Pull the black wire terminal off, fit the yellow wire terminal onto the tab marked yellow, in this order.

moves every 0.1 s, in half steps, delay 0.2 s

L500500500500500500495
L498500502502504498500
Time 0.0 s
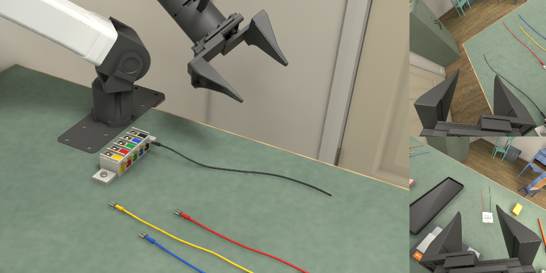C534 R447593273586551491508470405075 L526593416564557448423549460075

L496500501505508497496
L490500500511518496500
L484496499518528493495
L476496497525538489500
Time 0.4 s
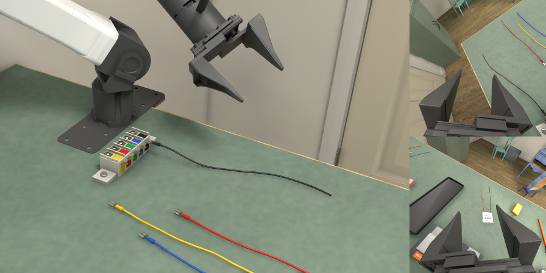C534 R447593273586551491508470405075 L524594416561559447421551466066

L470502496531548486496
L466504497535556487500
L464504497538558485495
L462504498540560485500
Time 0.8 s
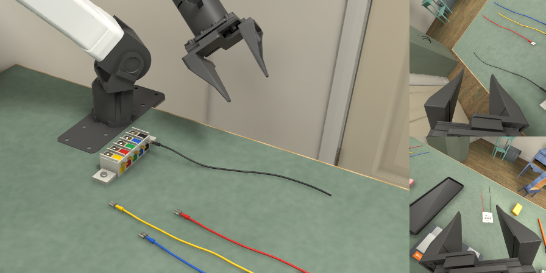C534 R447593273586551491508470405075 L519595415548565442421561502057

L460506498540560485495
L462506498540560485500
L462508498540560484496
L464508499540558484500
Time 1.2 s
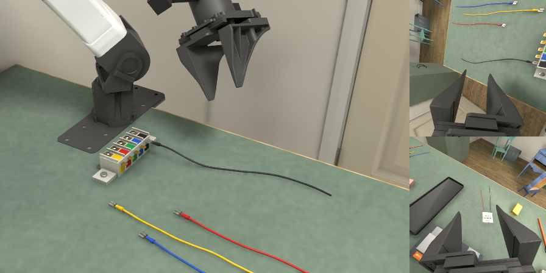C534 R447593273586551491508470405075 L511596414532576444438561548047

L463508501540558482495
L465506501538558481500
L465506501538558481495
L465510503540560484500
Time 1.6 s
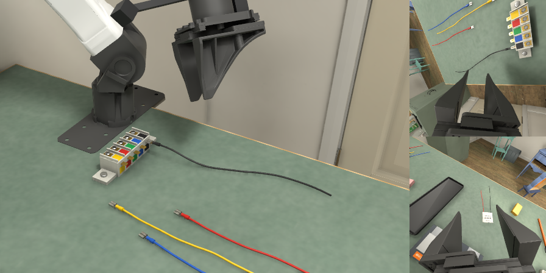C534 R447593273586551491508470405075 L503598414520587455471549582038

L467512504540560484496
L469516504540558485500
L469522504540558485495
L473524503537554487500
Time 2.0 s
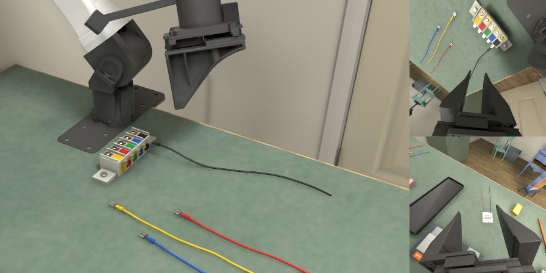C534 R447593273586551491508470405075 L496602414514595473512526596029

L481526502533546488496
L485528503524532491500
L485530501516520493495
L488524500
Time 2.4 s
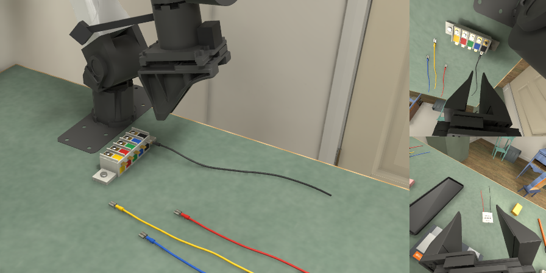C534 R447593273586551491508470405075 L492606414516598488545504589020

L492516498
hold
hold
hold
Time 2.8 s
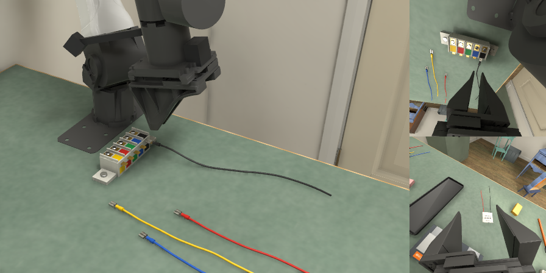C534 R447593273586551491508470405075 L490609414516598490548501588015

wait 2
L499514504504502503500
L499526506506502509500
L498534508509504514500
L498536508509504516500
L498532508507504514500
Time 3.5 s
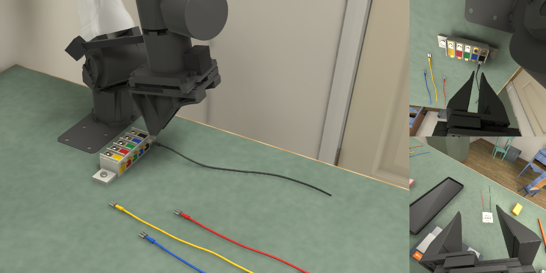C534 R447593273586551491508470405075 L490612415511599494549500587015

L501524506506504511500
L500518502
L498514500
hold
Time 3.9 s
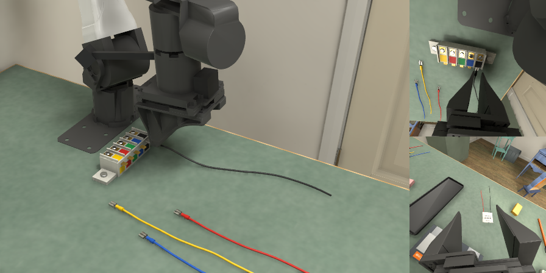C534 R447593273586551491508470405075 L490617416505600498551500586015

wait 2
L496504499500500502500
L495504497497498504500
hold
L495504497
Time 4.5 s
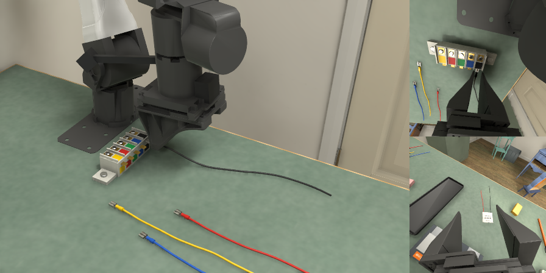C534 R447593273586551491508470405075 L490617415504600497551500586015

hold
hold
L496504499500500502485
hold
hold
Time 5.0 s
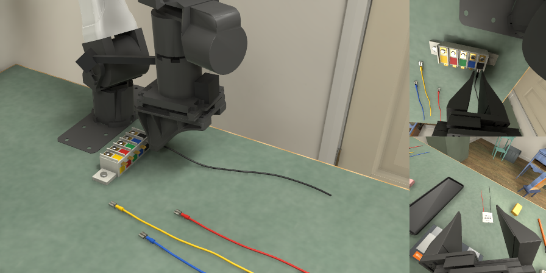C534 R447593273586551491508470405075 L490617415504600497551501586013

L498504502
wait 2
L539492469487476485500
L580478436472462468500
L605464403463504452500
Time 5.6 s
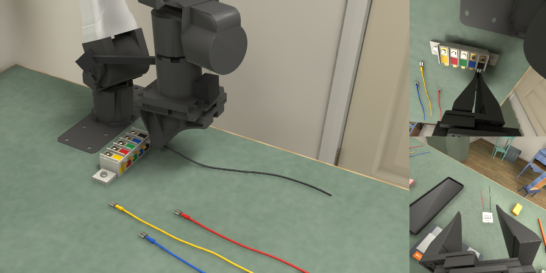C534 R447593273586551491508470405075 L490617415504600496550501587004

L627450373456548436500
L644440370448508435500
L658432372437452436500
L653432367440480433500
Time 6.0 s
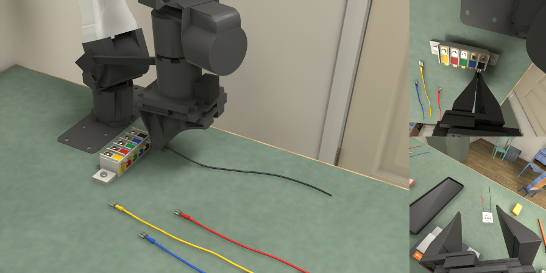C534 R447593273586551491508470405075 L490617414505600496558501582004

L644434360447536428500
L649432365443506429500
L656432374437450436500
L651432369440482433500
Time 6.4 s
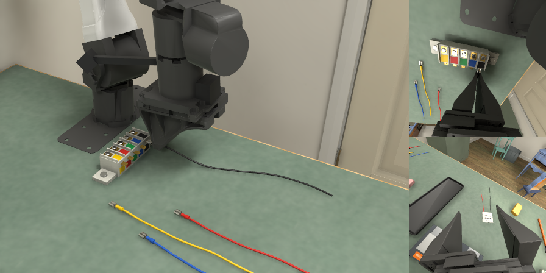C534 R447593273586551491508470405075 L491617414505600496557501582004

L642434361447538428500
L643434367445508430500
L645434378441450439500
L634440380445482440500
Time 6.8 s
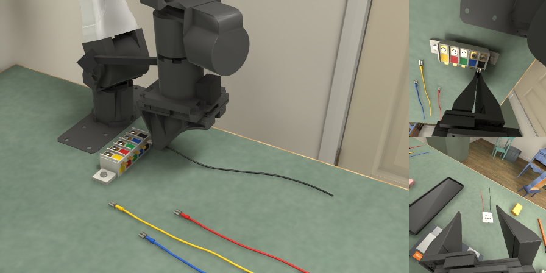C534 R447593273586551491508470405075 L491617414505600495558501582004

L622444378453538440500
L618450389454510444500
L617454405452454454500
L605458405456484455500
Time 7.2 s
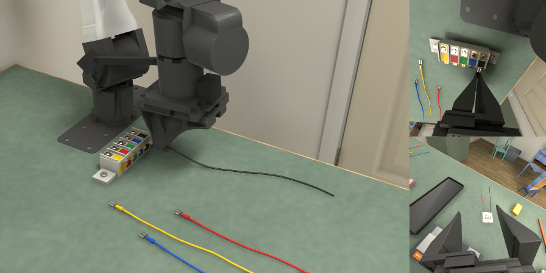C534 R447593273586551491508470405075 L491617414505600495557501582004

L591462404462538454500
L591464412464510456500
L590464426462454464500
L550474455478484479500
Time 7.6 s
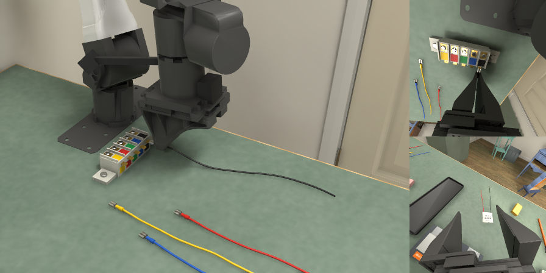C534 R447593273586551491508470405075 L494617411509599492558501582004

L517488475497548485500
L508494481503558486500
hold
hold
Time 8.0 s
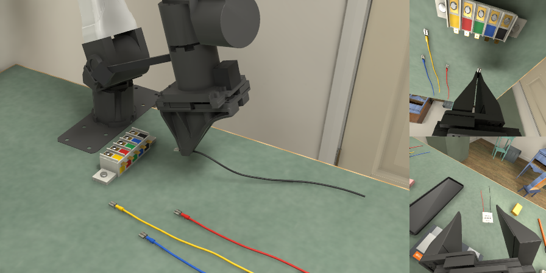C534 R447593273586551491508470405075 L500614405520596481561503579004

hold
L500506502505494507500
L494516509509486516500
L490522518512480521500
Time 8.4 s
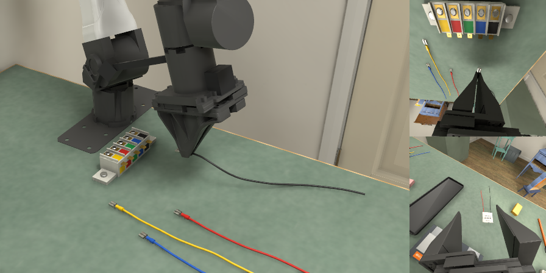C534 R447593273586551491508470405075 L500614404520596481565502576004

L492520521514478521500
L492520519513480519500
L493518515511484516500
L494516509506490509500
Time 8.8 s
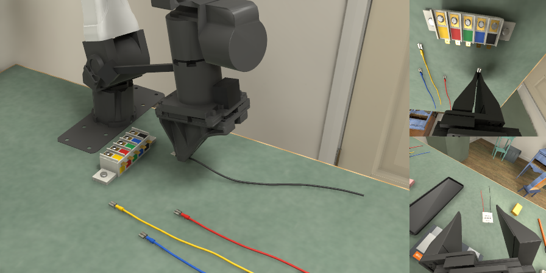C534 R447593273586551491508470405075 L499618408508599492555502583004

L492518509
L493514505501498504500
hold
hold
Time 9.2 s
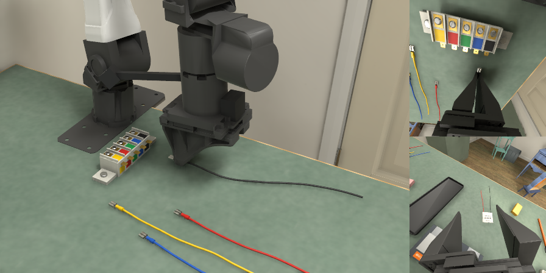C534 R447593273586551491508470405075 L498621410504600496551501586004

L495508505502498502511
hold
hold
hold
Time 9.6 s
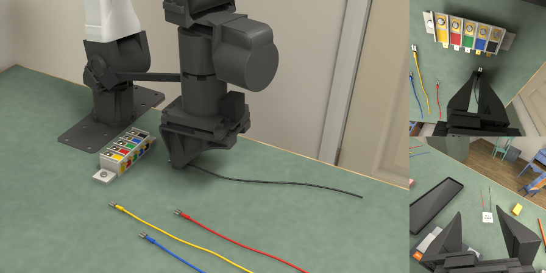C534 R447593273586551491508470405075 L498621409504600495550503586015

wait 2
L493486495502502500500
L486466479500506500500
L471464453502510500500
L455476430502514500500
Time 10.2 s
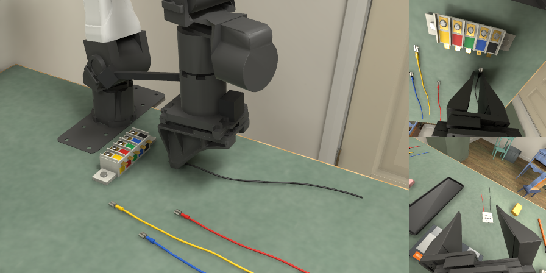C534 R447593273586551491508470405075 L496618408502600495552503585015

L441490417502516500500
L437498416502516500500
L445500428502512500500
L460500445502508500500
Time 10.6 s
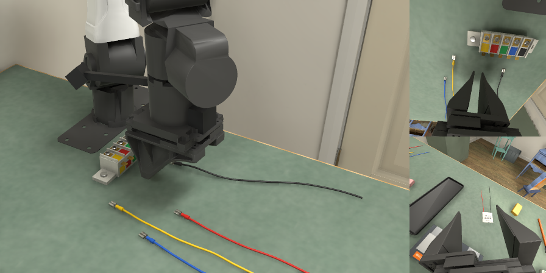C534 R447593273586551491508470405075 L485615393501600496561503579015

L475502462
L488506477
L496504487
hold
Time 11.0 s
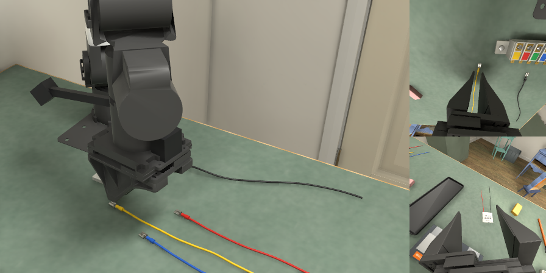C534 R447593273586551491508470405075 L479616386499600497564503577015

L502500492
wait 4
L506508499500500498500
L511516506502498498500
L508524510
L506526509502498498500
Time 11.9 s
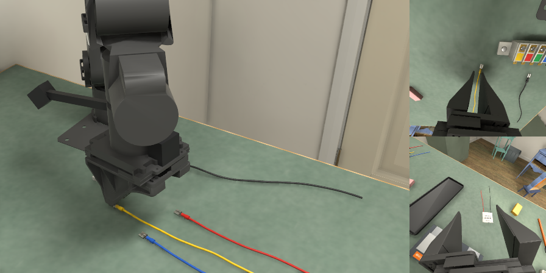C534 R447593273586551491508470405075 L479617386500600497564502577015

L505520507
L505514505502498498500
L505514503
L503516505
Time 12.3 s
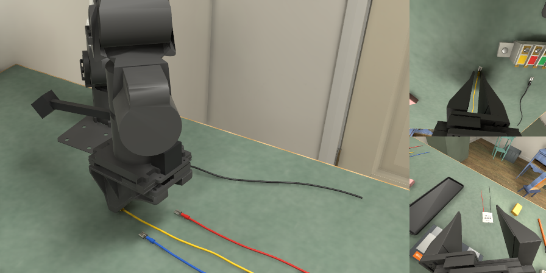C534 R447593273586551491508470405075 L480620386500600497563502578015

L503514505
hold
hold
L503512505
L503510507502500498485
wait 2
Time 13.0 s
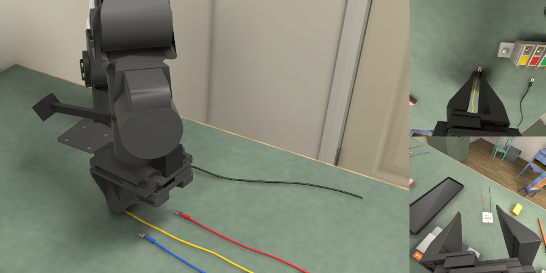C534 R447593273586551491508470405075 L480621387501600498563501578011

hold
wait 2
L503490496500496500500
L507468495498492502500
L523454509496488501500
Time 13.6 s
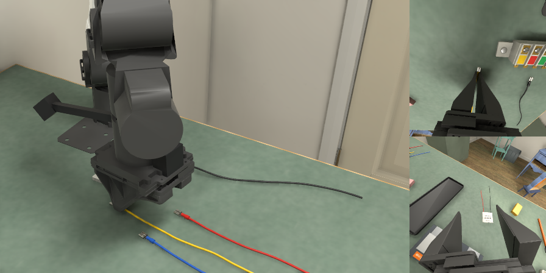C534 R447593273586551491508470405075 L480620387501600499563501578006

L540452526493484503500
L548474544495484503500
L544500556497484504500
L513520549499490504500
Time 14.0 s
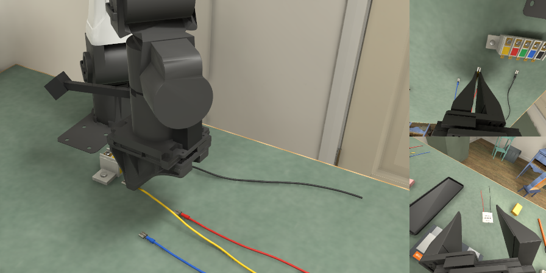C534 R447593273586551491508470405075 L487613392499600497555503584006

L483522535499494504500
L474514519
L479506512
L487502505500500502500
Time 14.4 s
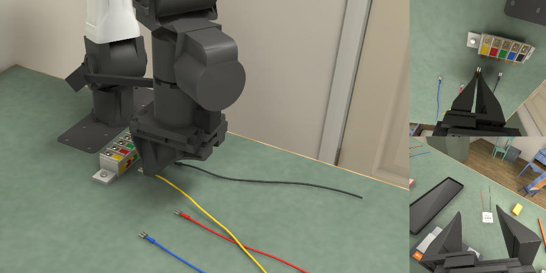C534 R447593273586551491508470405075 L487617400498600498550503587006

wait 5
L494500501
hold
hold
L491498502
L489498504499500504500
L487496504
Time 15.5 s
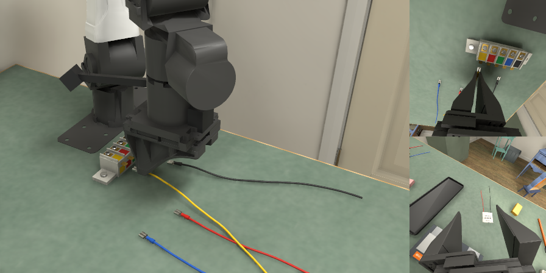C534 R447593273586551491508470405075 L486617400498600498550503586006

L489498504501500504500
L491498504501500504500
hold
hold
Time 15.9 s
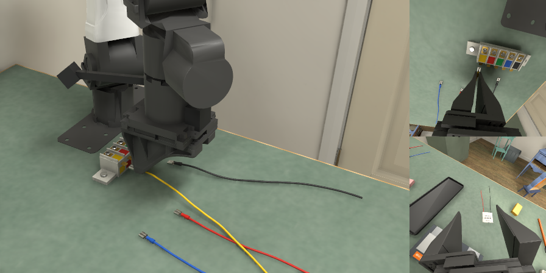C534 R447593273586551491508470405075 L485616401496600497550504586006

hold
L494500501
L491500502
hold
L491500504
L491500504
L489500506
L481500515503500507500
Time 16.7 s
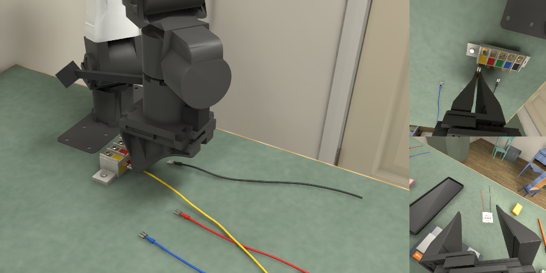C534 R447593273586551491508470405075 L484616401496600497550504586006

L475500524506500509500
L475500522508500510500
L475500522
hold
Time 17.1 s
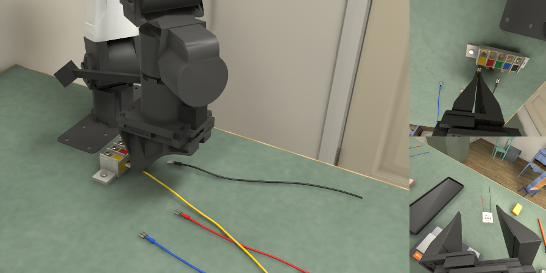C534 R447593273586551491508470405075 L483616402496600498550504586004

hold
L455502540515502519500
L437502559524498525500
L421502578535480531500
L407500596541472539500
L406498593538512544500
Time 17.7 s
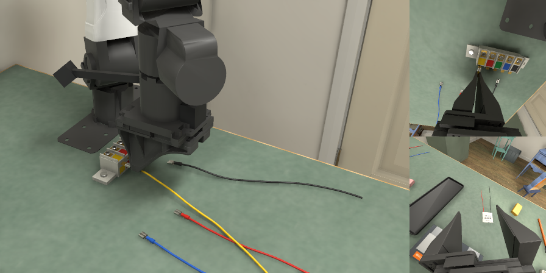C534 R447593273586551491508470405075 L483616402497600498549503587004

L405498589533550549500
L406498593540514547500
L407498600544460544500
L407498596542486545500
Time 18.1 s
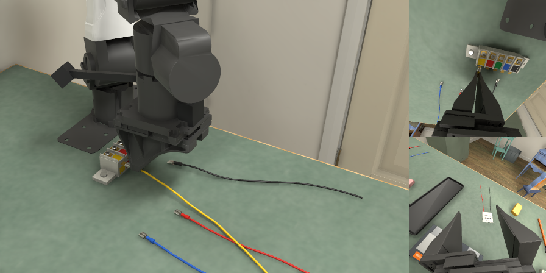C534 R447593273586551491508470405075 L483616402499600497558503581004

L407496589535538550500
L406498593540514547500
L407498598544462544500
L407498596542486545500
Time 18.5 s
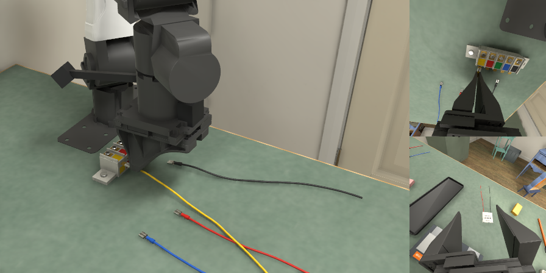C534 R447593273586551491508470405075 L483617402498600497558504582004

L407496587535538550500
L406498591540512547500
L407498596545460542500
L408498592542486545500
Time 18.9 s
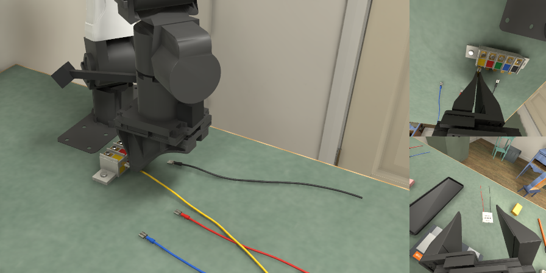C534 R447593273586551491508470405075 L483617402498600497558503581004

L407496586535538550500
L409496590538512546500
L409496596543460541500
L410496592540486543500
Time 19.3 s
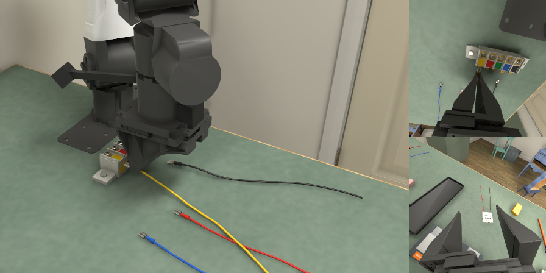C534 R447593273586551491508470405075 L483617402498600498559503581004

L409494586533538547500
L409494588538512546500
L410496594545460542500
L411494590540486543500
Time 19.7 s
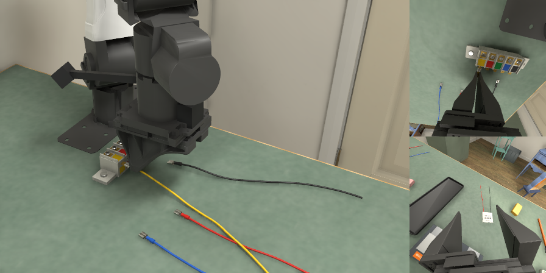C534 R447593273586551491508470405075 L483617402498600498558503581004

L410494584533538547500
L411494590536512546500
L411494597543460541500
L410494592540486543500
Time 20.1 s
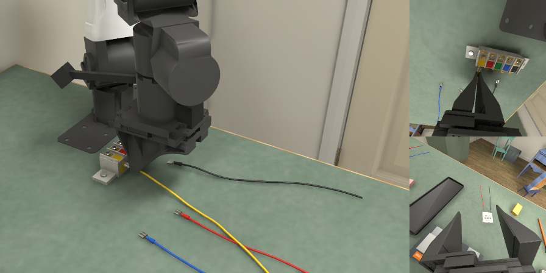C534 R447593273586551491508470405075 L483617402498600498558503581004

L411494586533538547500
L411494590538512546500
L411494597545462542500
L412494595540488543500
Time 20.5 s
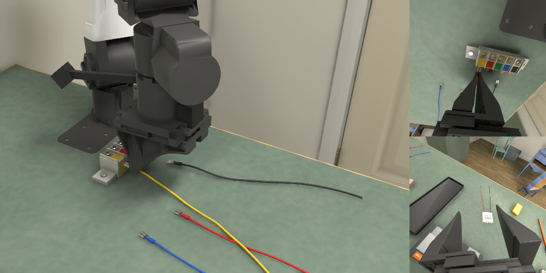C534 R447593273586551491508470405075 L483617402497600498558504582004

L411492588533540547500
L411492590538512544500
L411492597545460540500
L410492592540486543500
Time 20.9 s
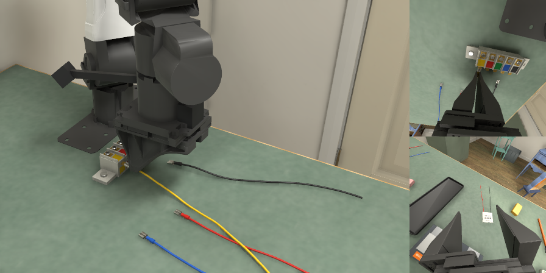C534 R447593273586551491508470405075 L483617402497600497558504581004

L409492586533538547500
L409492590538512544500
L411492597545458542500
L412492595542468543500
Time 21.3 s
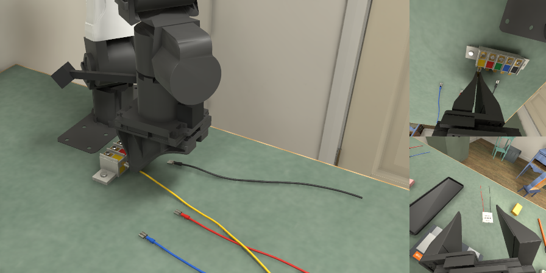C534 R447593273586551491508470405075 L483617402498600497557503582004

L411492588538510546500
L411490588536522546500
hold
L411490590538508544500
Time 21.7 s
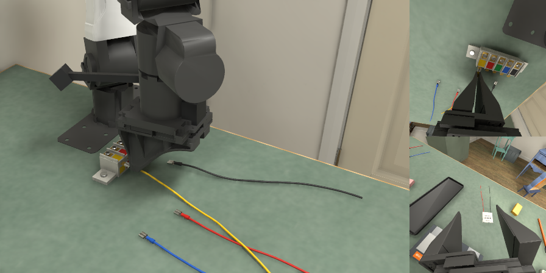C534 R447593273586551491508470405075 L483617402497600498548503588004

hold
hold
L409494590538526546500
L407496589537536548500
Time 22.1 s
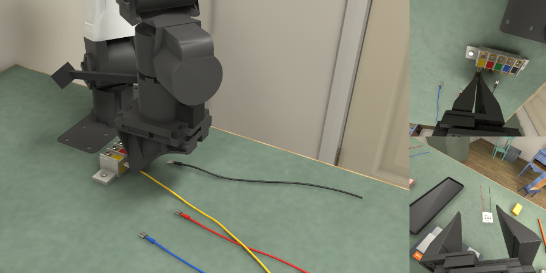C534 R447593273586551491508470405075 L483617402497600498550503587004

L405498595542494545500
L406498602547450542500
L405498597542484545500
L407496589537536550500
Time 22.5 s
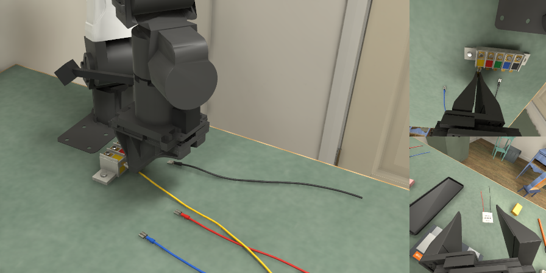C534 R447593273586551491508470405075 L483617402498600498553503585004

L406496593542510547500
L407498600547460542500
L407496596542488545500
L407496589535538550500
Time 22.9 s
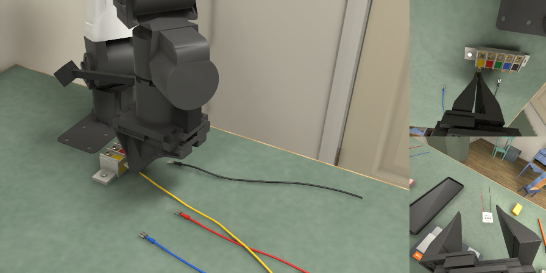C534 R447593273586551491508470405075 L483617402498600499552502585004

L406496593540512547500
L407496600545462542500
L405494597542488545500
L404494591535536550500
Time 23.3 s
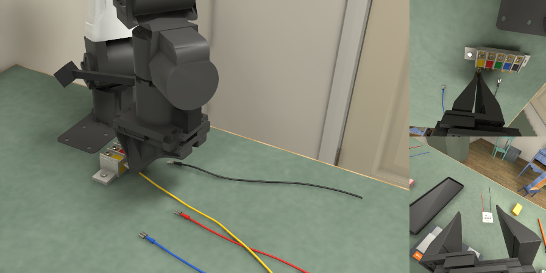C534 R447593273586551491508470405075 L483617402498600499552502585004

L404494595539510549500
L404496601546462544500
L405494597544488545500
L404492591537538550500
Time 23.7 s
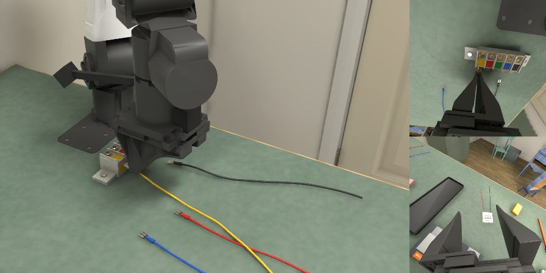C534 R447593273586551491508470405075 L483617402498600498552503585004

L404494593539512549500
L405494599546460544500
L405494595542486545500
L405492589535538550500
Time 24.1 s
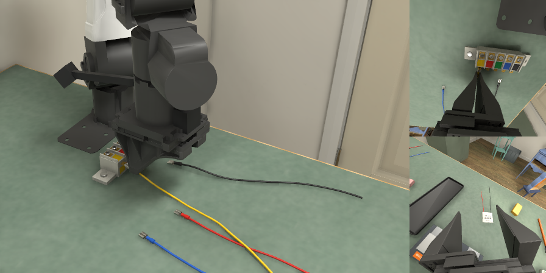C534 R447593273586551491508470405075 L483617402498600498552502585004

L404492593539512549500
L404494601546460544500
L405492597542486547500
L404492591535538550500
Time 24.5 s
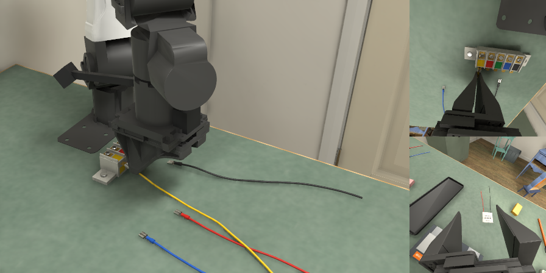C534 R447593273586551491508470405075 L483617402498600499552502585004

L404494593539512549500
L404494601546460544500
L405492597544486545500
L404492591537538550500
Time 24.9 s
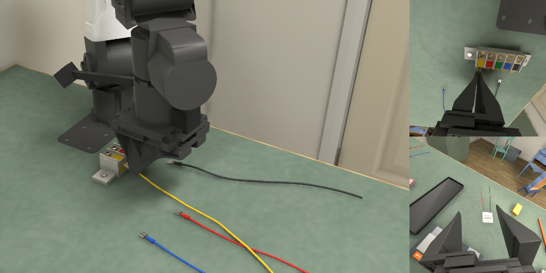C534 R447593273586551491508470405075 L483617402498600498553503585004

L404492595539512549500
L404494601546460544500
L405494597542486547500
L404492591535542552500
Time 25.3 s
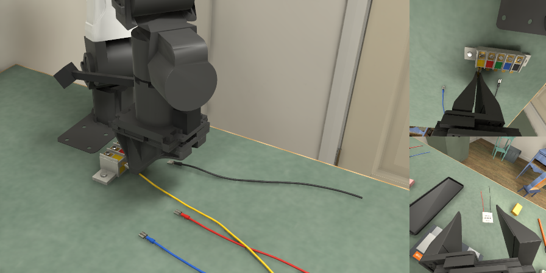C534 R447593273586551491508470405075 L483617402498600498552503585004

L404494591537534550500
L405494597544492545500
L405494599544476544500
hold
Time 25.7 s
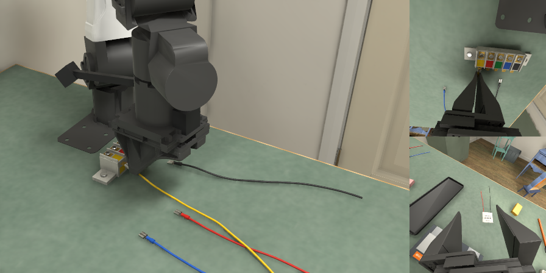C534 R447593273586551491508470405075 L483617402497600498560503580004

hold
L419492578535484540500
L433490562528480534500
L439486549522504533500
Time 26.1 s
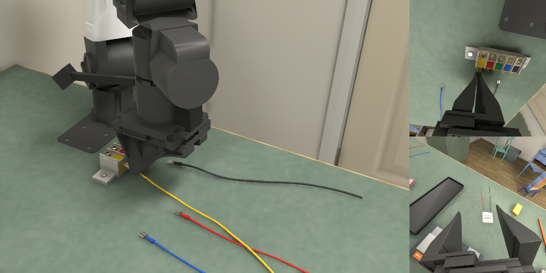C534 R447593273586551491508470405075 L483617402498600498554503584004

L443484540516526532500
L445484542518502530500
L448486547521468527500
L446484544517490528500
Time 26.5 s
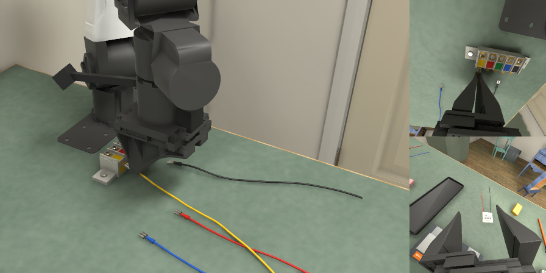C534 R447593273586551491508470405075 L483617402497600498556503583004

L445484540513528527500
L447486542515508527500
L448486547521472527500
L446486544519492526500
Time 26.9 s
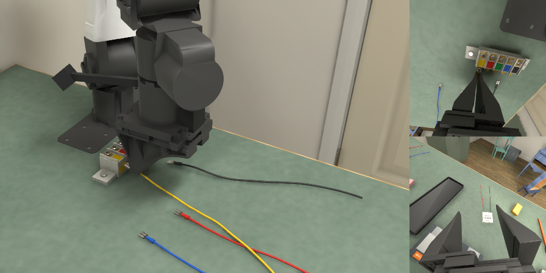C534 R447593273586551491508470405075 L483617402497600498556503583004

L445484538515528527500
L447484540515508527500
L448484547519470526500
L448484545519476526500
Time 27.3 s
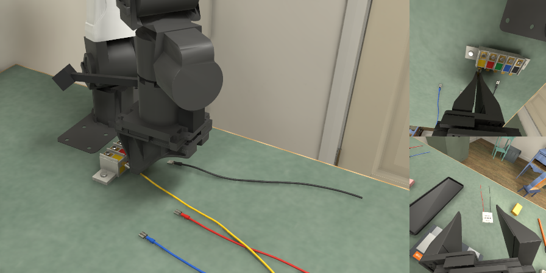C534 R447593273586551491508470405075 L483617402497600499556503583004

L447486542517506528500
L447486540515516527500
hold
hold
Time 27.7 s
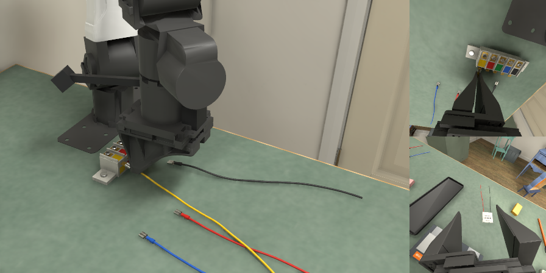C534 R447593273586551491508470405075 L483617402497600498548503587004

L471494521509502514500
L494502501502500502500
L513504488501502496500
L526504481501504494500
L538510475499504494500
L545514470
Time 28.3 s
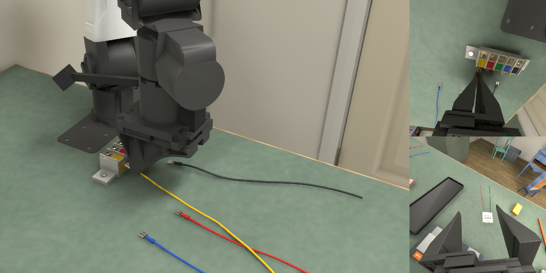C534 R447593273586551491508470405075 L484618401497600499550502587004

L535518478
L518516491499500496500
hold
hold
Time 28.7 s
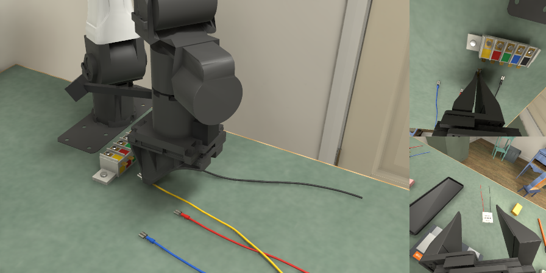C534 R447593273586551491508470405075 L489620398499600498551502586004

hold
L505506503502500498511
hold
hold
hold
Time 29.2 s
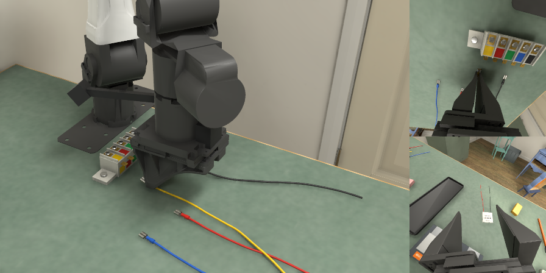C534 R447593273586551491508470405075 L489621398499600498551502586015

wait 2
L502492498500500498500
L499480494498500498500
L504472493
L508470491497500495500
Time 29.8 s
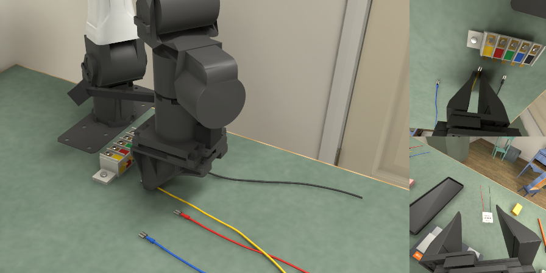C534 R447593273586551491508470405075 L489620398499600499551502586015

L511478494
L511488496
hold
L506494499
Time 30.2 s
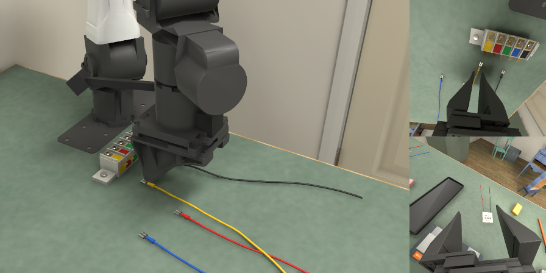C534 R447593273586551491508470405075 L490616397500600498551502586015

L506494499
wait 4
L500506502500506498500
L495518505500512498500
L494524509502514500500
L494524511502514500500
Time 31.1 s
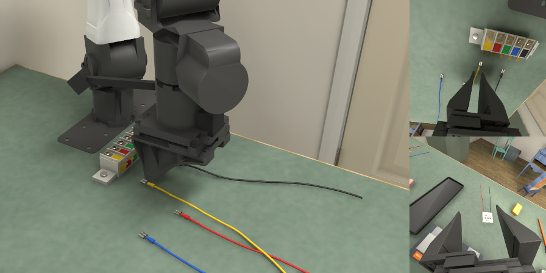C534 R447593273586551491508470405075 L490617397500600498553502585015

L496520507502512500500
L497516504
L500514502
L499512504
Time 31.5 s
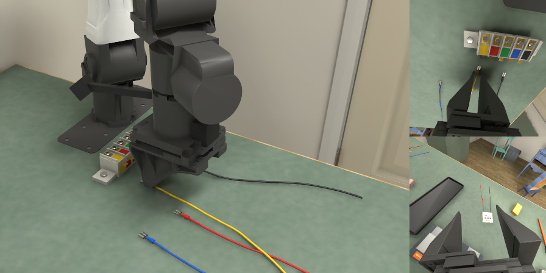C534 R447593273586551491508470405075 L489620398500600498559502581015

hold
L497512504502504500500
hold
hold
L497510504
L497508504502502500485
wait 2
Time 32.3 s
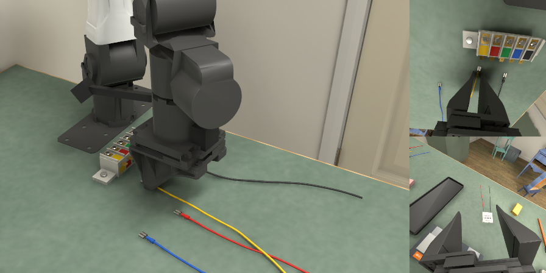C534 R447593273586551491508470405075 L489621398500600498559502581015

hold
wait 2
L500484500498498498500
L502466498495492493500
L494472501494488491500
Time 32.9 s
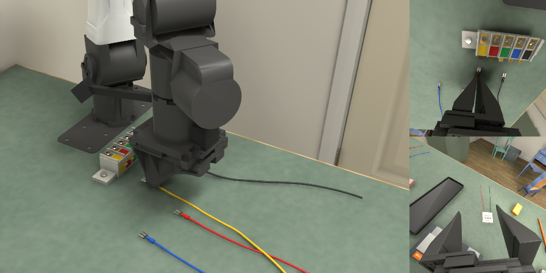C534 R447593273586551491508470405075 L489620398500600498559501581004

L485492503493490493500
L480502510497494495500
L483504515
L488502510
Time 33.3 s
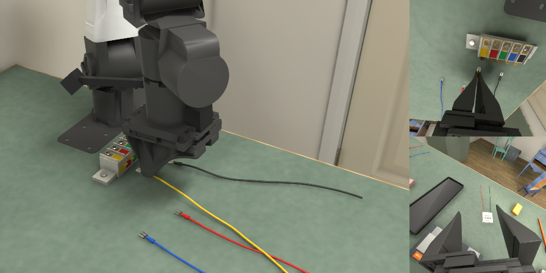C534 R447593273586551491508470405075 L487617399504600495554502584004

L495502507
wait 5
L496500507502498500500
L494498509
L494496509502498500500
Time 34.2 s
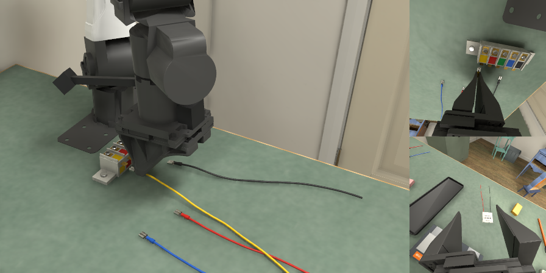C534 R447593273586551491508470405075 L486617400505600495553502585004

L496496507
hold
hold
hold
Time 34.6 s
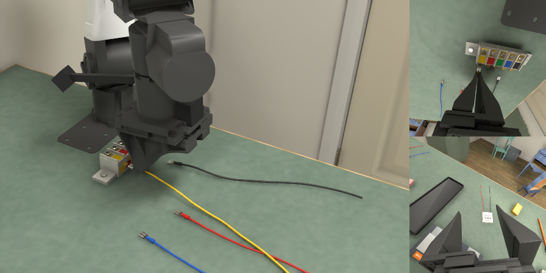C534 R447593273586551491508470405075 L485617401504600496553502585004

L495498503
L493498505500500500500
hold
L495500505
L495502507
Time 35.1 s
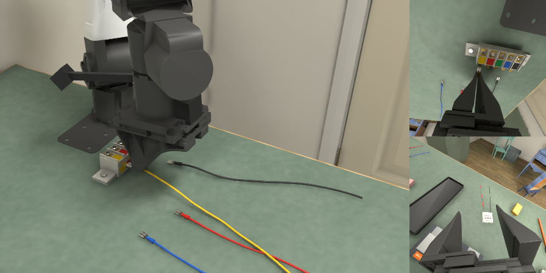C534 R447593273586551491508470405075 L484616401504600495553502585004

L492502509
L485502515505500505500
L479500522509500508500
L479500524509500508500
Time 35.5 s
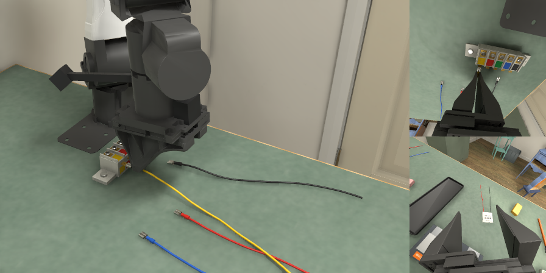C534 R447593273586551491508470405075 L484617401504600495553502585004

hold
hold
L462500539517502516500
L443498560526500524500
L429498580535482529500
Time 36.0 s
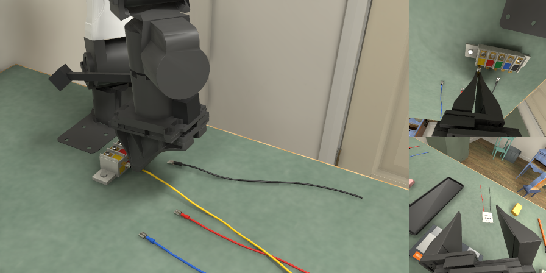C534 R447593273586551491508470405075 L484617402504600496553502585004

L416498595542472535500
L412498593538512542500
L411500586531552547500
L412500593536516544500
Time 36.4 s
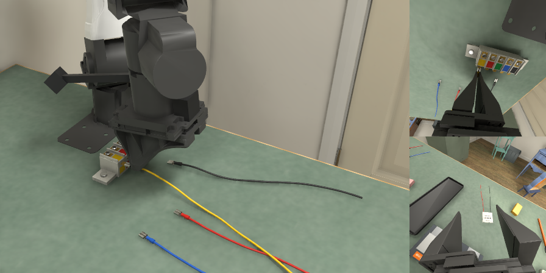C534 R447593273586551491508470405075 L483617403506600498545499590004

L415500601545462540500
L413500597542488543500
L413500589533540547500
L414500593538514544500
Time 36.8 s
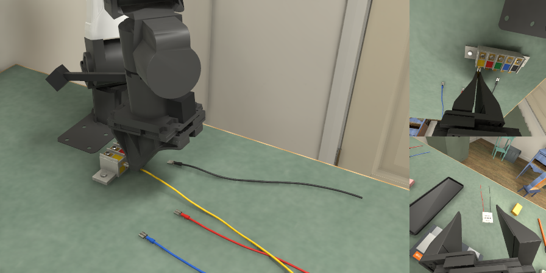C534 R447593273586551491508470405075 L483617403506600497547499588004

L415500599546462538500
L414500595543488541500
L413498589533540547500
L414498593538514544500
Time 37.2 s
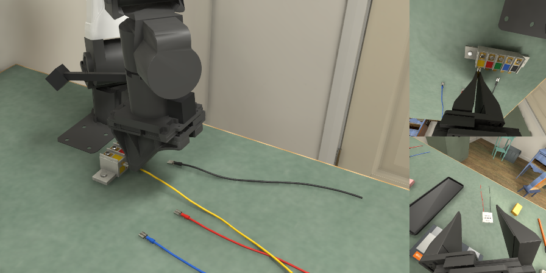C534 R447593273586551491508470405075 L483617403506600498547499588004

L415498599545462540500
L416498595541488541500
L415498589533544547500
L415498591536534546500
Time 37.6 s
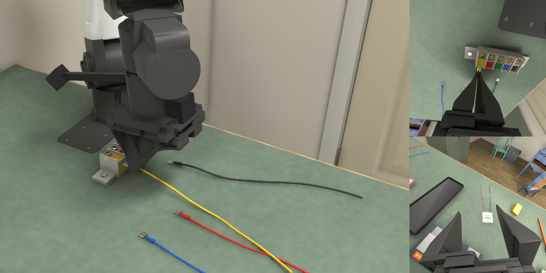C534 R447593273586551491508470405075 L483617403506600498547499588004

L417498598541492541500
L417498598543478539500
L417498598
hold
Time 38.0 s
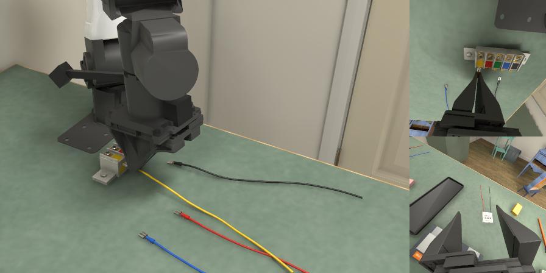C534 R447593273586551491508470405075 L483617402505600496557500582004

hold
L417498600543476539500
L416498602545464540500
L416498595538506542500
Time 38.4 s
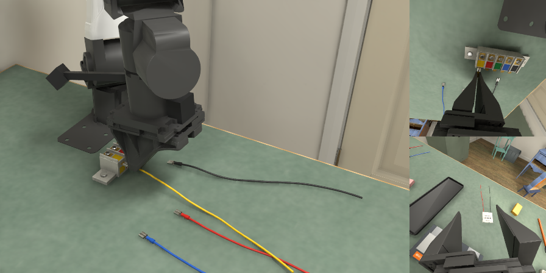C534 R447593273586551491508470405075 L483617402505600496554500584004

L415498589533552547500
L416498595538516542500
L418498602546462538500
L417498598543490541500
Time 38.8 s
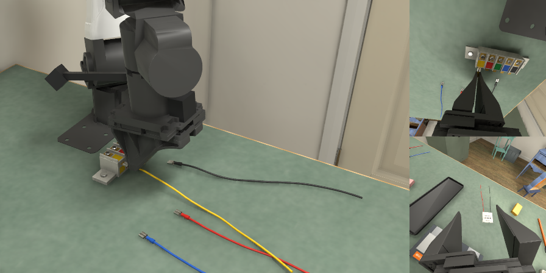C534 R447593273586551491508470405075 L483617402504600495560501580004

L416498591536542546500
L418498596538514542500
L420498602546462536500
L419498598541490539500
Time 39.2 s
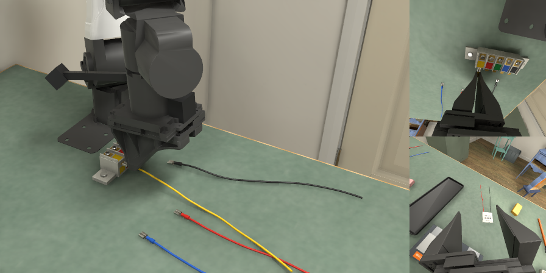C534 R447593273586551491508470405075 L482617402504600495560501580004

L419498590534542544500
L418498594539514540500
L421498600548462536500
L422498597543490539500
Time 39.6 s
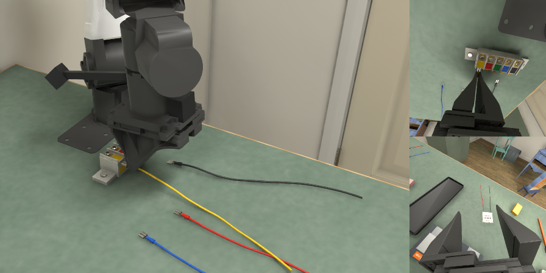C534 R447593273586551491508470405075 L482617403504600495560502580004

L421498588534542544500
L420498592539512540500
L423498599546462534500
L422496593542490537500
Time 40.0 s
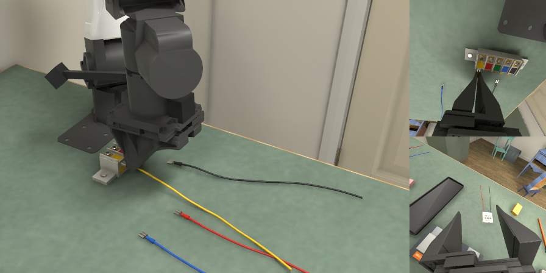C534 R447593273586551491508470405075 L482617403503600496560502580004

L422496586533542541500
L423496591537514540500
L424498597544464535500
L422498593539490538500
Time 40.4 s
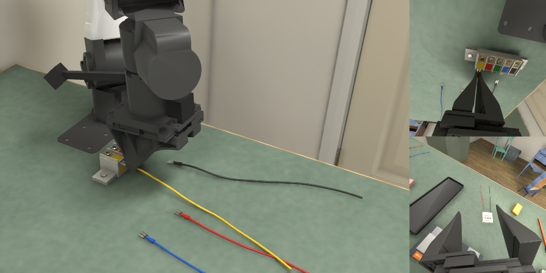C534 R447593273586551491508470405075 L482617403504600496559501580004

L422498586533540541500
L423498591537514540500
L424498597546460534500
L424498595544468535500
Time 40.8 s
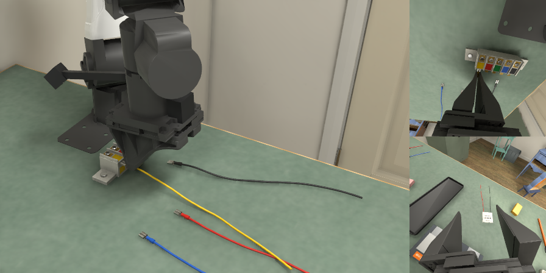C534 R447593273586551491508470405075 L482617403503600496559501580004

L423498589537510540500
L421498588535522542500
L423498589537514538500
hold
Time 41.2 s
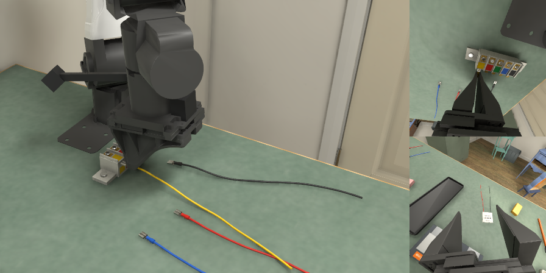C534 R447593273586551491508470405075 L482617403503600497551501586004

hold
L451500560525504525500
L478502528512504513500
L507498495498502500500
L531494465486500487500
L534492462486500487500
L531492465
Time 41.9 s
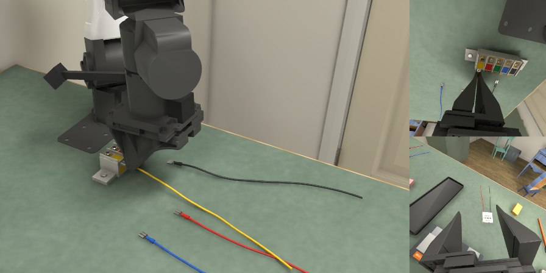C534 R447593273586551491508470405075 L483617402505600496552501586004

L518496479491502492500
L505498493496502497500
L503498496498502498500
L505498497498502498500
hold
hold
L505498497498502498512
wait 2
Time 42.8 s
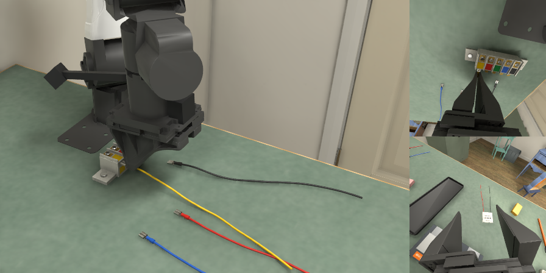C534 R447593273586551491508470405075 L483617402504600496552501585013

hold
L505492495497500495500
L505480493493500493500
L510460490489498484504
L517436487485498475500
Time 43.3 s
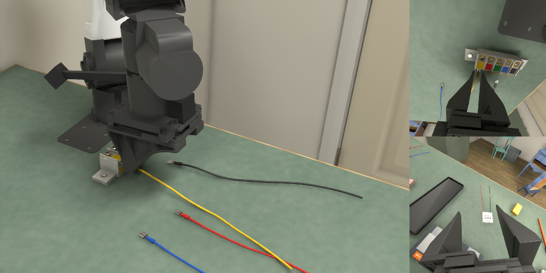C534 R447593273586551491508470405075 L483616402505600495552501585016

L528426481482498468540
L544430474480498465540
L557440471480498465534
L564444468480500465500
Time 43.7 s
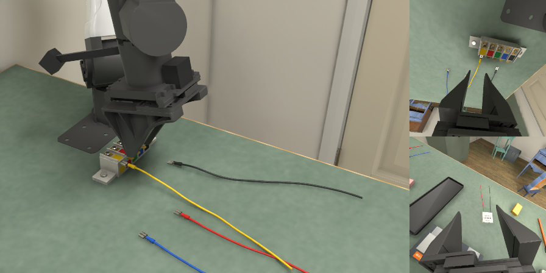C534 R447593273586551491508470405075 L487605399522597485552502586052

L566446466478500465500
L570444467478498465500
L565448470480498467500
L554456476485498473500
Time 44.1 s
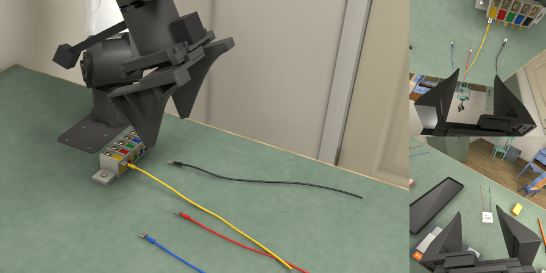C534 R447593273586551491508470405075 L498596393542587474552501586075

L538468483489498482500
hold
hold
L509488498497500495500
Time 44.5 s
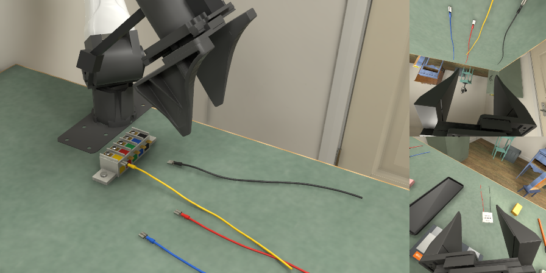C534 R447593273586551491508470405075 L507590390554578467551501586075

hold
hold
hold
hold
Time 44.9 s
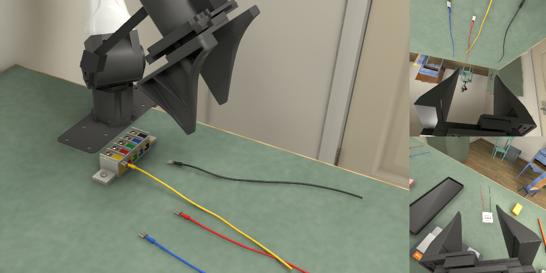C534 R447593273586551491508470405075 L507589390554578467551501586075

hold
hold
hold
hold
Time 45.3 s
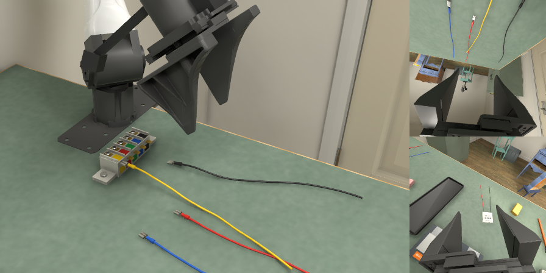C534 R447593273586551491508470405075 L507589390554578467551501586075

hold
hold
hold
hold
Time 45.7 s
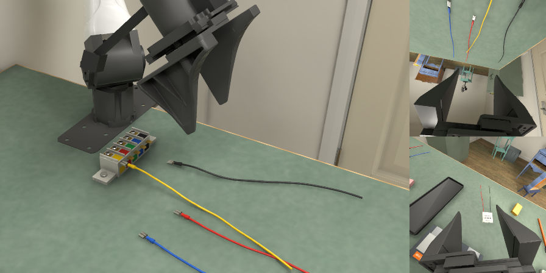C534 R447593273586551491508470405075 L507589390554578467551501586075

done
